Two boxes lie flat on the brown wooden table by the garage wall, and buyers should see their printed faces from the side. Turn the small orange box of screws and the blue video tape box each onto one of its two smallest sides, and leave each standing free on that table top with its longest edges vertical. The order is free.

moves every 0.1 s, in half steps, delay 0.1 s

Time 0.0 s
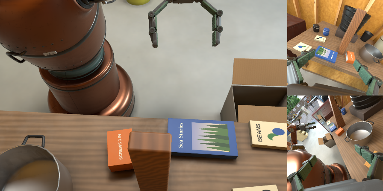C557 R373592334580560501477532408138e271620357 L518613361501552415400495496138e524626489

hold
L504508493502494500500
L510520480506484501500
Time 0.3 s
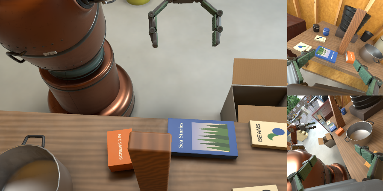C557 R373592334580560501477532408138e271620357 L518613360501552415400495495138e525626489

L515534466509474504500e529452477
L521544457513464505500e551460449
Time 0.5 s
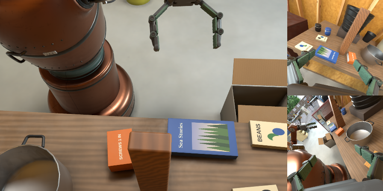C557 R373592334580560501477532408138e271620357 L519616358507555417401494488138e527621488

L526548454515458505500e565466422
L526546454515456505500e567454412
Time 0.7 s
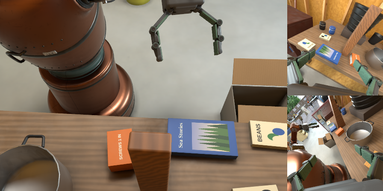C557 R373592334580560501477532408138e271620357 L522620353515559421403493476138e532619482

L525544456513454505500e562436407
L523542460513454505500e561442394
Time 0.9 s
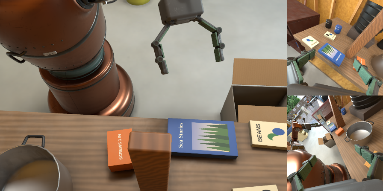C557 R373592333580560501477532408138e271620357 L524625349525562426408492462138e538614474

R500498502 L520542461513454505500e557448381
L518540461513454505500
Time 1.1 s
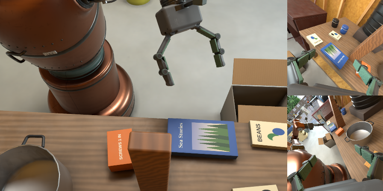C557 R373592334580560501477531408138e271620357 L526628346533566432414492450138e543610464

L516540462511454504500
L516538464511452504500
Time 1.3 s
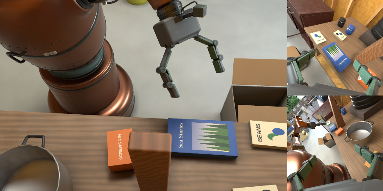C557 R373592333580560501477532408138e271620357 L527632342541569440422493438138e547604453

L513538466511454506500
L512540464511454506500
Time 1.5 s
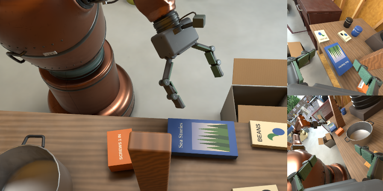C557 R373592334580560501477531408138e271620357 L529636339548571449432494427138e549598442

L507540465511454506500
L505540464509454506500
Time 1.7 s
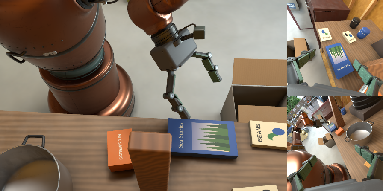C557 R373592334580560501477531408138e271620357 L530639336553574459443495418138e549593431

L503538464509454506500
L501540464509454508500
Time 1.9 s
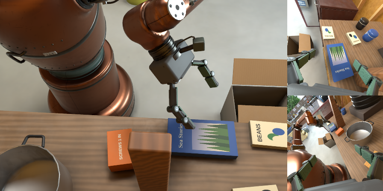C557 R373592333580560501477532408138e271620357 L530643332557576469456496410138e548588420

L499540463507454507500
L496540462507456507500
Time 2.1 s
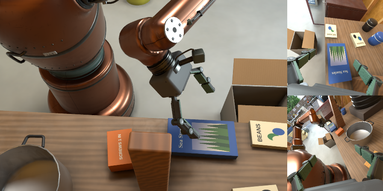C557 R373592334580560501477532408138e271620357 L530647329559578479469498405138e546584410

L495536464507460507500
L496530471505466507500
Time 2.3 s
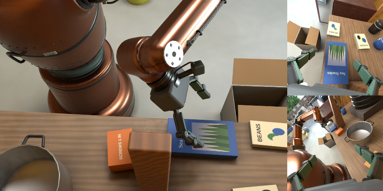C557 R373592333580560501477532408138e271620357 L530650326559580489482499402138e543581401

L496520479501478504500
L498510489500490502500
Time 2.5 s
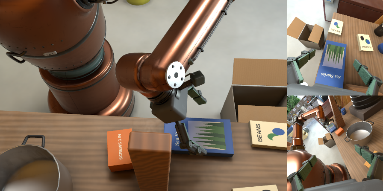C557 R373592333580560501477532408138e271620357 L529653323559581495491500400138e540579395

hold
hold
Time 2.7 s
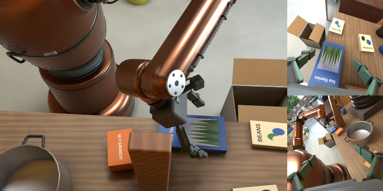C557 R373592334580560501477532408138e271620357 L529653323558581496493500400138e540579394

L501500504
L500498512500498502500
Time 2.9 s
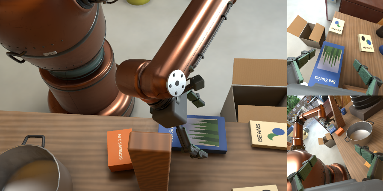C557 R373592333580560501477532408138e271620357 L529653323558581495492500400138e540579395

L498498520
L492500521500500502500
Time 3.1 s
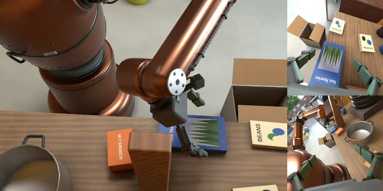C557 R373592333580560501477532408138e271620357 L529653324558582496493500400138e541579396

L485506515500504502500
L488516508
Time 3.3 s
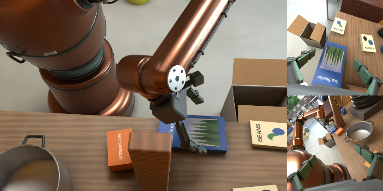C557 R373592334580560501477532408138e271620357 L528653326557582495492499400138e541580397

L500528502
L510538500
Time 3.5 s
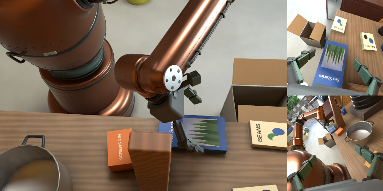C557 R373592334580560501477532408138e271620357 L527655326557582495491499400138e541580397

L515544499
L514540501
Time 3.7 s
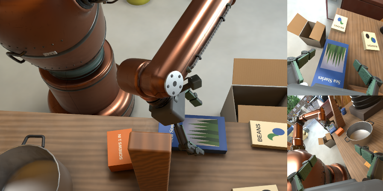C557 R373592333580560501477532408138e271620357 L529659326557582495492500400138e541580396

L510532500500500500460
L506518499500500500460
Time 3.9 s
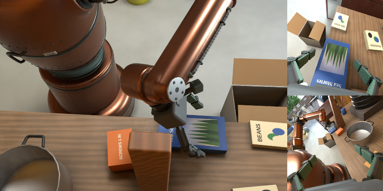C557 R373592333580560501477532408138e271620357 L530663326557582495492500400137e541580396

L504510499500502500460
L502504500500502500460
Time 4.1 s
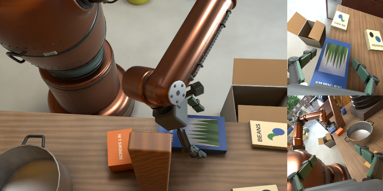C557 R373592333580560501477532408138e271620357 L530664326557582495491500400123e541580395

L502502502500500500460
L500500502500500500460
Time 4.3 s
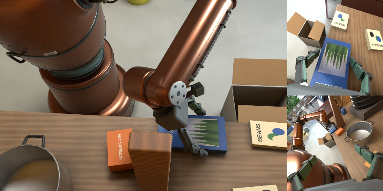C557 R373592334580560501477532408138e271620357 L531664326557582495491500400106e541580396

L500498500500500500460
L500498500500500500490
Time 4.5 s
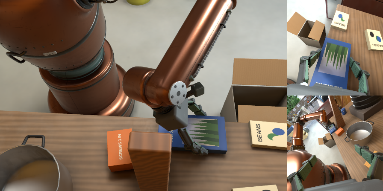C557 R373592333580560501477532408138e271620357 L531664326557582495491500400104e541580396

L500500500500500500490
L500500500500500500490
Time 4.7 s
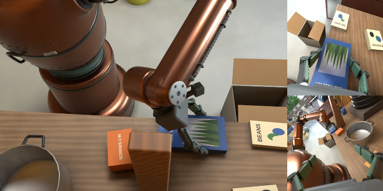C557 R373592333580560501477532408138e271620357 L531664326557582495491500400104e541580396

L500486500500502500500
L500466500498506500500
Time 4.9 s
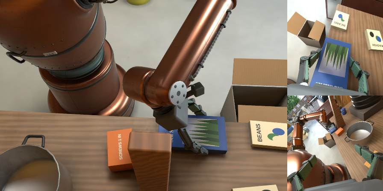C557 R373592333580560501477532408138e271620357 L531664326557582495491500400104e541580396

L498444498494516499500
L499434496492526498500
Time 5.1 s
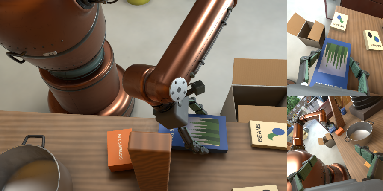C557 R373592333580560501477532408138e271620357 L531659326557582491487499401104e542581399

L500432492490534498500
L500434490488540498500
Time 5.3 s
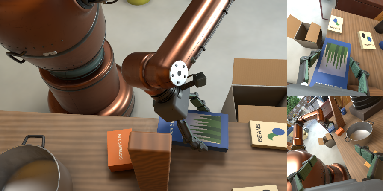C557 R373592334580560501477532408138e271620357 L531654325556581483477496403104e544583404

L500436488485544495500
L500436488485544493500
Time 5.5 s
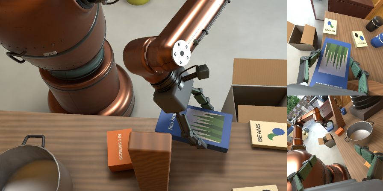C557 R373592333580560501477532408138e271620357 L531648324554580473464492407104e547586411

L500448490497548487500
L499468496517556479500
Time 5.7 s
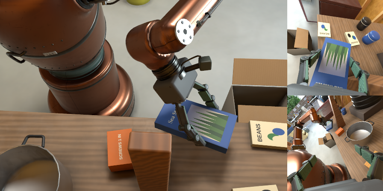C557 R373592334580560501477532408138e271620357 L531643323552577463451491413104e548589417

L500488498537568469500
L500496500551582460500
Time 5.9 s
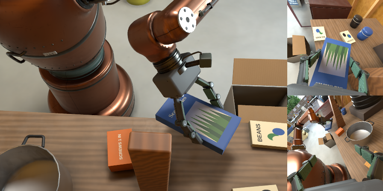C557 R373592333580560501477532408138e271620357 L531641323551576460434504425104e548590419

L500498500559590453500
L500498502563594450500
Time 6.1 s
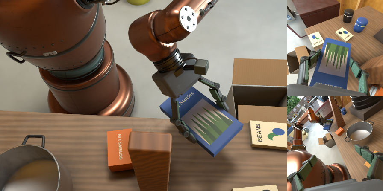C557 R373592333580560501477532408138e271620357 L531641322551576459419526448104e549590420

L500498502564594448500
L500498502564596448500e498488502
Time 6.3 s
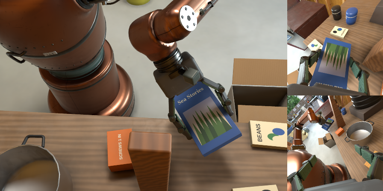C557 R373592333580560501477532408138e271620357 L531641323551576460414547480104e548589420

L500498502563596450500
L500498502565596450500
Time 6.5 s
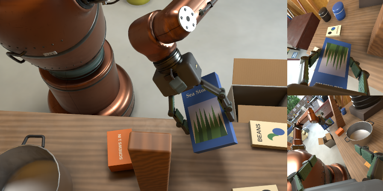C557 R373592334580560501477532408138e271620357 L531641323551576459422561515104e548588420

L498498500565596450500
L498498500564596448500
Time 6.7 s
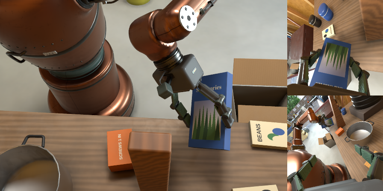C557 R373592333580560501477532408138e271620357 L531642323551576460441565549104e548588420

L500498500564596448500
L500498502564596448500
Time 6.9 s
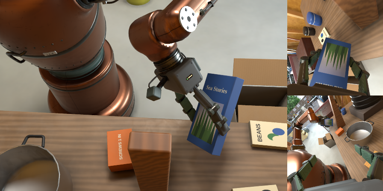C557 R373592333580560501477532408138e271620357 L531641323551576460470560575104e548588420

L500498500564596448500
L500498502564596448500
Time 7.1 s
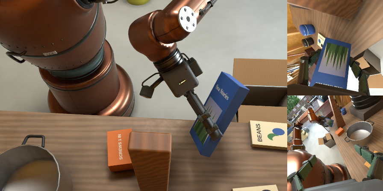C557 R373592333580560501477532408138e271620357 L531642323551576460503545589104e548587420

L500498502561590451500e502510498
L500498502554580456500
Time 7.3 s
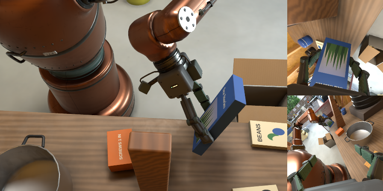C557 R373592334580560501477532408138e271620357 L531642323551576460535524590104e548588420

L498500498538568465500
L499506494514556474500
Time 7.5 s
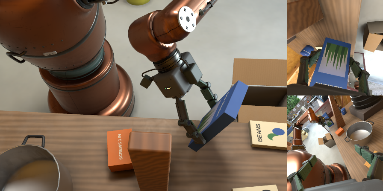C557 R373592333580560501477532408138e271620357 L531642322551576459557506582104e548589420

L499510494495548483500
L500514492485544485500
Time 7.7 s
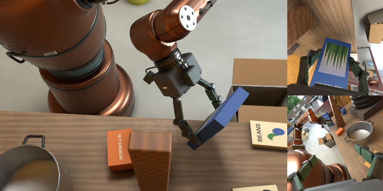C557 R373592333580560501477532408138e271620357 L531643322548573451569502572104e549591425

L499514494482542486500
L499516494481540484500
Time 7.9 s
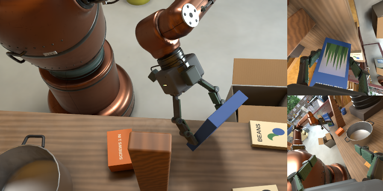C557 R373592333580560501477532408138e271620357 L531644321545568442578502562104e549595432

L499516496482536486500
L498518498484530487500
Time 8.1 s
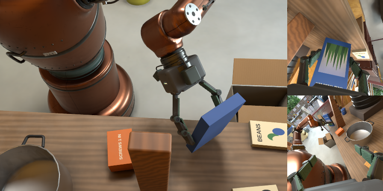C557 R373592334580560501477532408138e271620357 L531646320540562433585501553104e549598439

L498516500489522492500
L498508502493512494500
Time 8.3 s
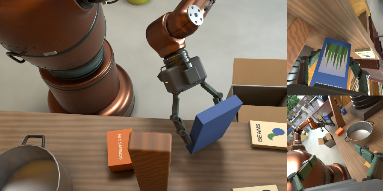C557 R373592333580560501477532408138e271620357 L531648320537558428589500546104e549601443

hold
hold
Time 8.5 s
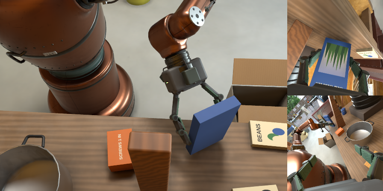C557 R373592333580560501477532408138e271620357 L531648320536557426590500544104e548601445

L500498500
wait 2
L500508500500502500500
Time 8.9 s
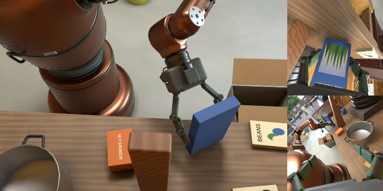C557 R373592333580560501477532408138e271620357 L531648320536557426590500544104e548601445

L502518500e498494498
L502524500
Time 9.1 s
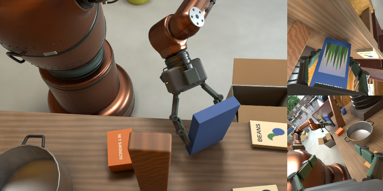C557 R373592334580560501477532408138e271620357 L531650320536557426590500544104e549601445

L500522500
L500516502502500500500
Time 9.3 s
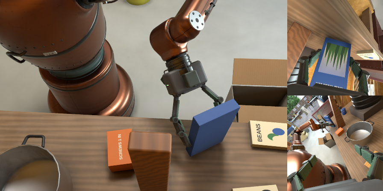C557 R373592334580560501477532408138e271620357 L531652320535557426590500543104e549601445

L500508502
hold
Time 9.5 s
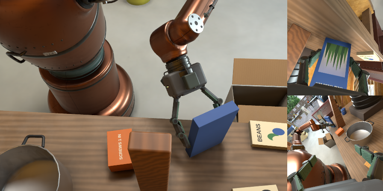C557 R373592333580560501477532408138e271620357 L531653320535558426590500543104e549601444

hold
L500500500500500500534
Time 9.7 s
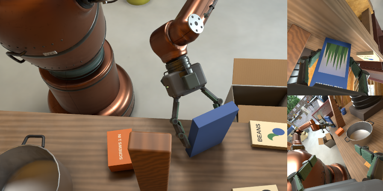C557 R373592334580560501477532408138e271620357 L531653320535558426590500543104e549601444

hold
hold
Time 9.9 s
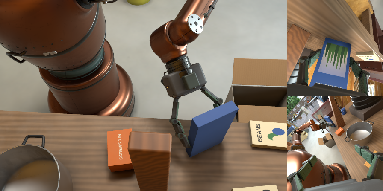C557 R373592334580560501477532408138e271620357 L531653320536558426590500543112e549601444

L500498500
hold
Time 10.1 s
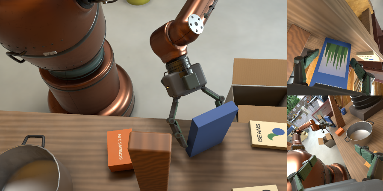C557 R373592334580560501477532408138e271620357 L531653320535558426590500543128e549601444

hold
hold
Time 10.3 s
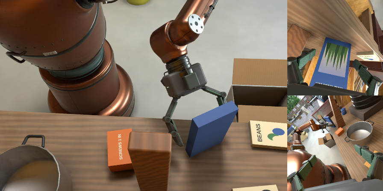C557 R373592334580560501477532408138e271620357 L531653320535558426590500543138e549600444

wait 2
L495488515
L488478528e495522532
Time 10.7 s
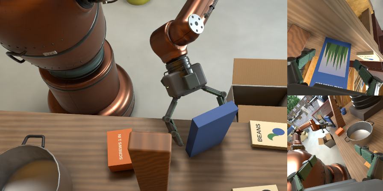C557 R373592334580560501477532408138e271620357 L531653320535558426590500543138e549601445

L478464547e492538547
L469456553502502502500e489534551
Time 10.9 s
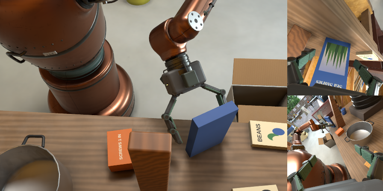C557 R373592334580560501477532408138e271620357 L530651323535558426590500543138e548604449

L449460549509504506500
L429468538514508511500
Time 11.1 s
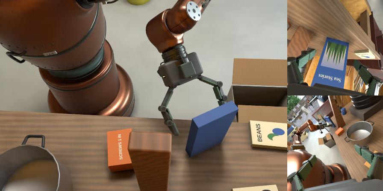C557 R373592334580560501477532408138e271620357 L527647328535558427590500543138e547606452

L406480519518512512500
L393490504518514510468
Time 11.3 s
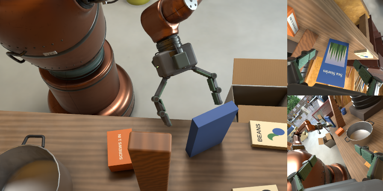C557 R373592334580560501477532408138e271620357 L520644331531563429591501540138e548604450

L385498495519516508500
L384504490519516506500e510440384
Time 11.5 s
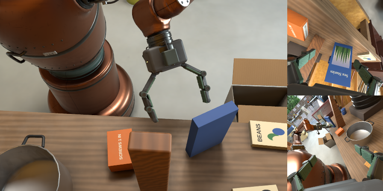C557 R373592334580560501477532408138e271620357 L510643331526568431593502536136e549600441

L386506491519518506500e500438382
L386506491517518506500e492434382
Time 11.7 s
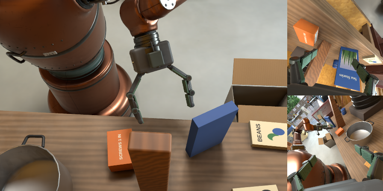C557 R373592333580560501477532408138e271620357 L500644330521572434595502532121e550595431

L384506490518522504500
L387508491518524502500
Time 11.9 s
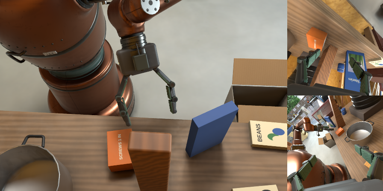C557 R373592334580560501477532408138e271620357 L490644329516576437596501527106e548589420

L403506494516522501500
L425504499514518501500
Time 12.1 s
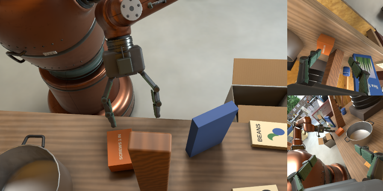C557 R373592333580560501477532408138e271620357 L480645328512579440598500520106e546584410

L455500501510512502500
L480500500
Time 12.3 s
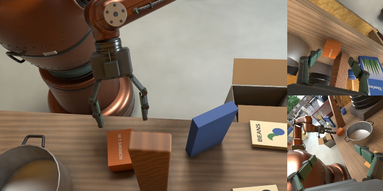C557 R373592333580560501477532408138e271620357 L474645328509582443599499515106e544581405

hold
L500500500
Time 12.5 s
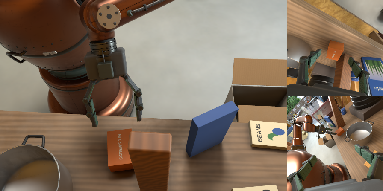C557 R373592334580560501477532408138e271620357 L472645328508583444599500513106e544581405

hold
L500502498
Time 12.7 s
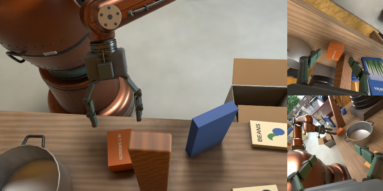C557 R373592333580560501477532408138e271620357 L472646328507583444599500513106e544581405

L501520486498500500500
L504540470
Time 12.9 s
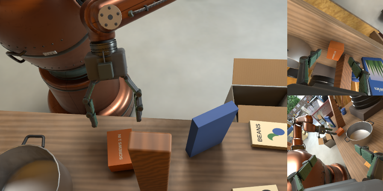C557 R373592334580560501477532408138e271620357 L472646327507582444599500513106e544581404

L505558458498500500500
L505562454
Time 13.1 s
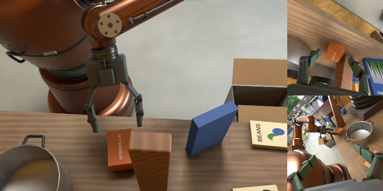C557 R373592333580560501477532408138e271620357 L473651324508582443599500513106e543580401

L504556460
L504544470498502502460
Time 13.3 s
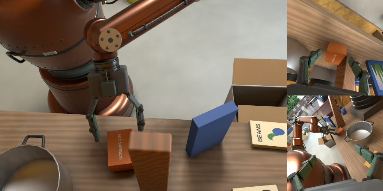C557 R373592333580560501477532408138e271620357 L473657320508582443599500513106e541579398

L502528482500502502460
L502516490500500500460
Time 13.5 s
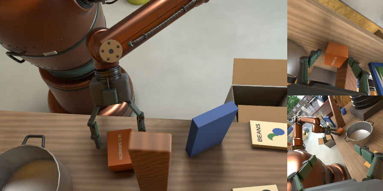C557 R373592333580560501477532408138e271620357 L473660318507582443599500513106e540579396

hold
hold
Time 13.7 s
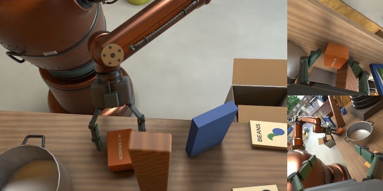C557 R373592334580560501477532408138e271620357 L473661317507582443599500513106e540578395

hold
L500498502500500500460
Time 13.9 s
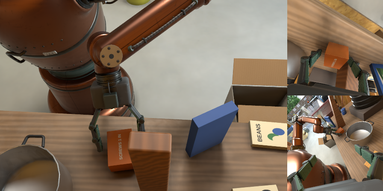C557 R373592334580560501477532408138e271620357 L473661317507582443599500513096e540578395

L500500500500500500460
L500500500500500500460
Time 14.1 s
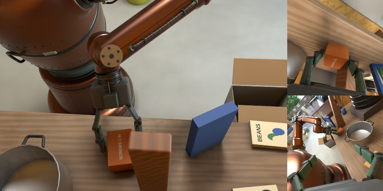C557 R373592333580560501477532408138e271620357 L473661317507582443599500513079e540578395

L500500500500500500460
L500498502500500500460
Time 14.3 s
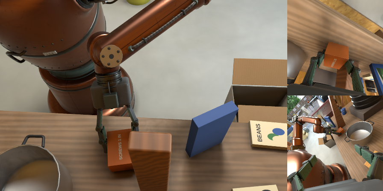C557 R373592334580560501477532408138e271620357 L473661317508582443599500513069e540578395

L500498502500500500490
L500498502500500500490
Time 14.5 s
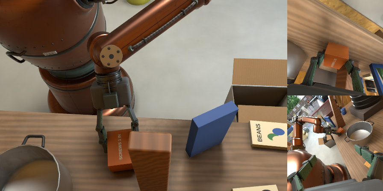C557 R373592333580560501477532408138e271620357 L473661317508582443599500513069e540578395

L500498502500500500490
hold
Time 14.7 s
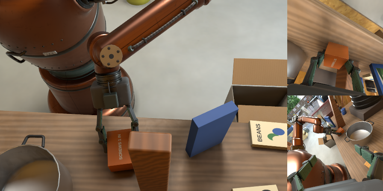C557 R373592333580560501477532408138e271620357 L473661317508582443599500513069e540578395

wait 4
L497478504497500505500
L497458505496498511500
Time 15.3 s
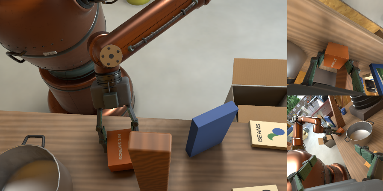C557 R373592333580560501477532408138e271620357 L473661317507582443599500513069e540578396

L492442509491496523500
L491438514490496531500
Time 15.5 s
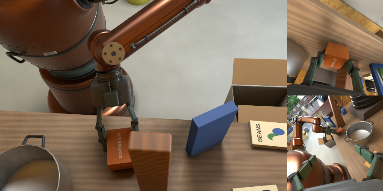C557 R373592333580560501477532408138e271620357 L473657318504582442599504514069e542580401

L489442516488494538500
L486444518487494542500
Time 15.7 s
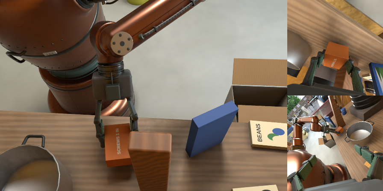C557 R373592333580560501477532408138e271620357 L472652319497580440598515515069e546584409

L486446518489494545500e523546595
L486450518492490547500
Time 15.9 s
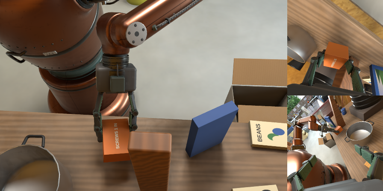C557 R373592333580560501477532408138e271620357 L471647320488577437595528516069e548588417

L491466512500474551500
L494482507509456555500
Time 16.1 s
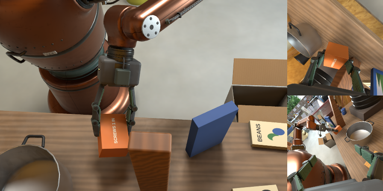C557 R373592333580560501477532408138e271620357 L470643322479573435589542519069e549592423

L498494502518436563500
L500498502524424570500
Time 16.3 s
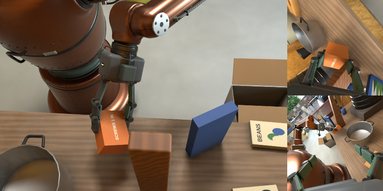C557 R373592333580560501477532408138e271620357 L469642322476572434576555533069e549593424

L500496502527416577500
L500498502527414579500e500502500
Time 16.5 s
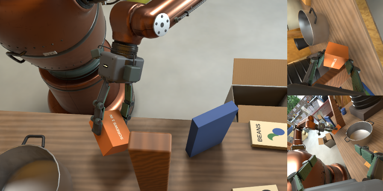C557 R373592333580560501477532408138e271620357 L469642322476572434552566554069e549594424

L500496500527414579500
L500498502527416579500
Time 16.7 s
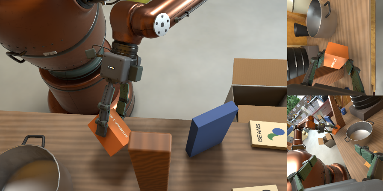C557 R373592333580560501477532408138e271620357 L469642322477571434518570569069e549594424

L500496502527414579500
L500498502527416579500e498502502
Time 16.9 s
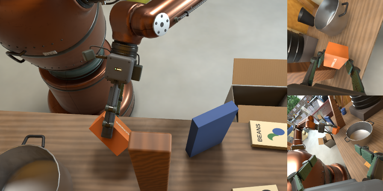C557 R373592333580560501477532408138e271620357 L469642322476571434483564575069e550595424

L500496502524422570500
L500498502522434564500
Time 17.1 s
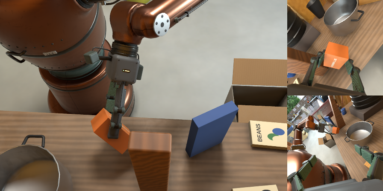C557 R373592333580560501477532408138e271620357 L469642322476571434450549571069e550594424

L497502505513458556500
L492508511506478550500
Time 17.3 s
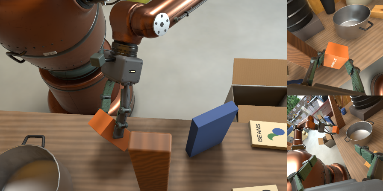C557 R373592333580560501477532408138e271620357 L469642322476571434429533562069e550596425

L491514514498492549500
L491516512497496546500
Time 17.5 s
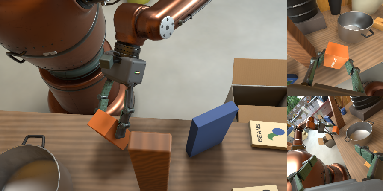C557 R373592333580560501477532408138e271620357 L469643323469568433421521558069e550600431

L494518509498498540500
L497518505500500531500e498530540
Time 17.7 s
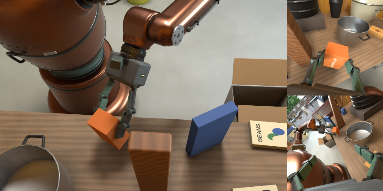C557 R373592333580560501477532408138e271620357 L468645324460562432418510557069e550605436

L500512502500500518500
hold
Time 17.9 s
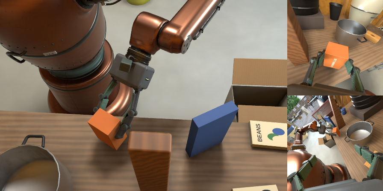C557 R373592333580560501477532408138e271620357 L467647324455558432418502557069e550606439

hold
hold
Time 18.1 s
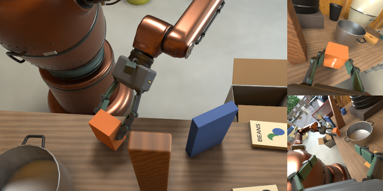C557 R373592333580560501477532408138e271620357 L468648324454557432418500557069e550607439

L500498502
hold
L498500502500500502500
L497500504
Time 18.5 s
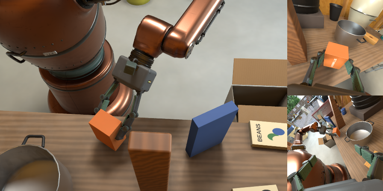C557 R373592333580560501477532408138e271620357 L468648324454557432418500557069e550607439

hold
hold
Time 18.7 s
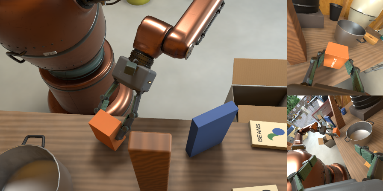C557 R373592333580560501477532408138e271620357 L467648324453557432418500557069e550607439

hold
L500506500
L500516498
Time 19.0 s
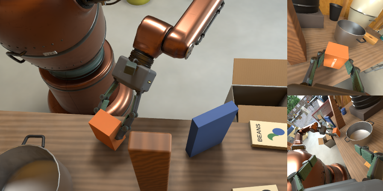C557 R373592333580560501477532408138e271620357 L467648325453557432418500557069e550607439

L500522498500498500500
L500520500
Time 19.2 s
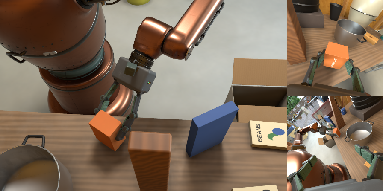C557 R373592333580560501477532408138e271620357 L467650324453557432418500557069e550607439

L500514502
L500508502
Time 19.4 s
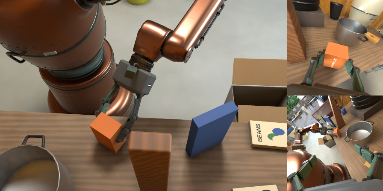C557 R373592333580560501477532408138e271620357 L467652324454557432417500556069e550607438

hold
hold
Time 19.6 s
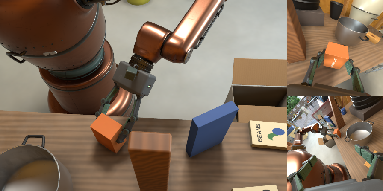C557 R373592333580560501477532408138e271620357 L467653324454557432417500556069e550607438

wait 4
L502496500
hold
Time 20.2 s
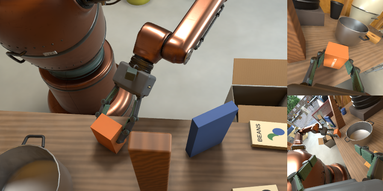C557 R373592333580560501477532408138e271620357 L467653324454557432417500556069e550607438

hold
hold
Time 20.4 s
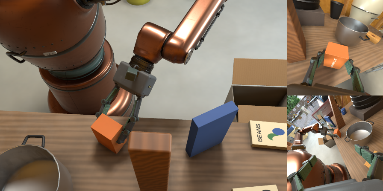C557 R373592333580560501477532408138e271620357 L468653324454557432417500556069e550607438

L498498500500500500511
hold
hold
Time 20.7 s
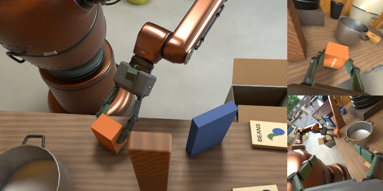C557 R373592333580560501477532408138e271620357 L467653324454557432417500556072e550607438

hold
L501500504500500498525
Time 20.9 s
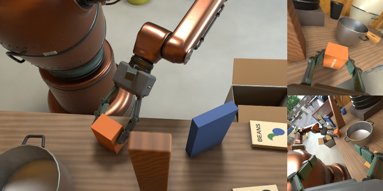C557 R373592334580560501477532408138e271620357 L467653324454557432417500556080e550607438

L507490514
L515478526
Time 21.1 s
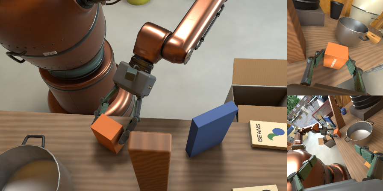C557 R373592333580560501477532408138e271620357 L467653324454558432417500556087e550607439

L528460543
L538446555
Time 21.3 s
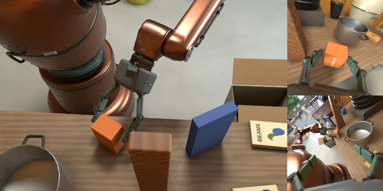C557 R373592333580560501477532408138e271620357 L469651327455558432417500556104e549609444

L542434562e473538599
L542428564e470530594
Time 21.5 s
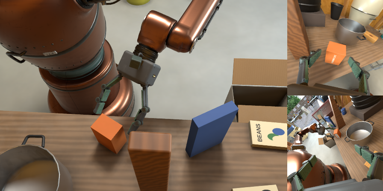C557 R373592334580560501477532408138e271620357 L473646332455558432417500556105e547613453

L538424561e471526580
L537422557e473524562
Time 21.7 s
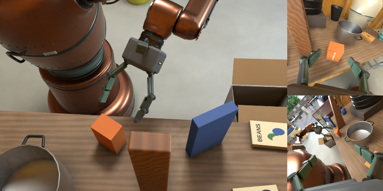C557 R373592334580560501477532408138e271620357 L477639337455558432417501556105e544615461

L530428545500502502500e479512543
L523438535
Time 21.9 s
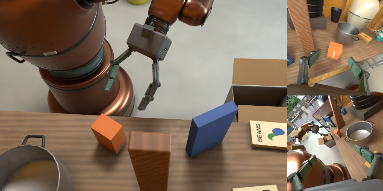C557 R373592333580560501477532408138e271620357 L480632342455558432417501556105e542617466

L512462521
hold
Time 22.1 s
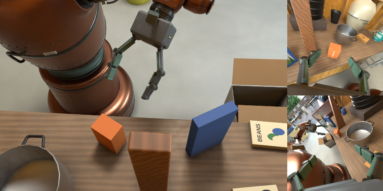C557 R373592334580560501477532408138e271620357 L482627345454557432417500556105e541617468

L500494502500500500500
L500498500
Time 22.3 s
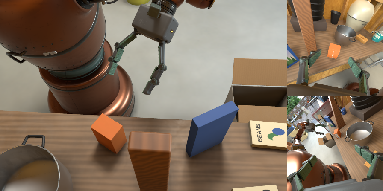C557 R373592334580560501477532408138e271620357 L482626346454557432417500556105e541617468

hold
hold
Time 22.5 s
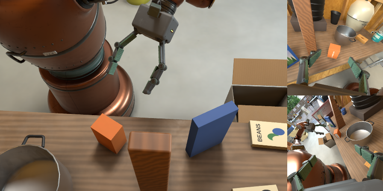C557 R373592334580560501477532408138e271620357 L482626346454558432417500556105e541617468

hold
hold
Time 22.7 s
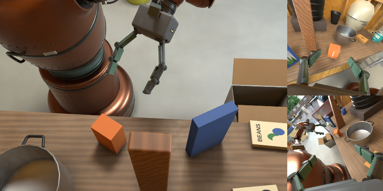C557 R373592334580560501477532408138e271620357 L482626346454558432417500556105e541617468

hold
hold
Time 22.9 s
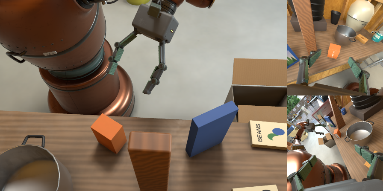C557 R373592334580560501477532408138e271620357 L482626346454558432417500556105e541617468

hold
hold
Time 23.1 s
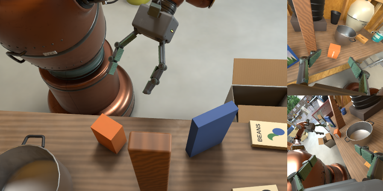C557 R373592334580560501477532408138e271620357 L482626346454557432417500556105e541617468

hold
hold
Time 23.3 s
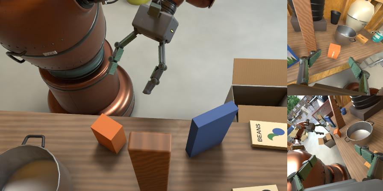C557 R373592334580560501477532408138e271620357 L482626346454557432417500556105e541617468

done
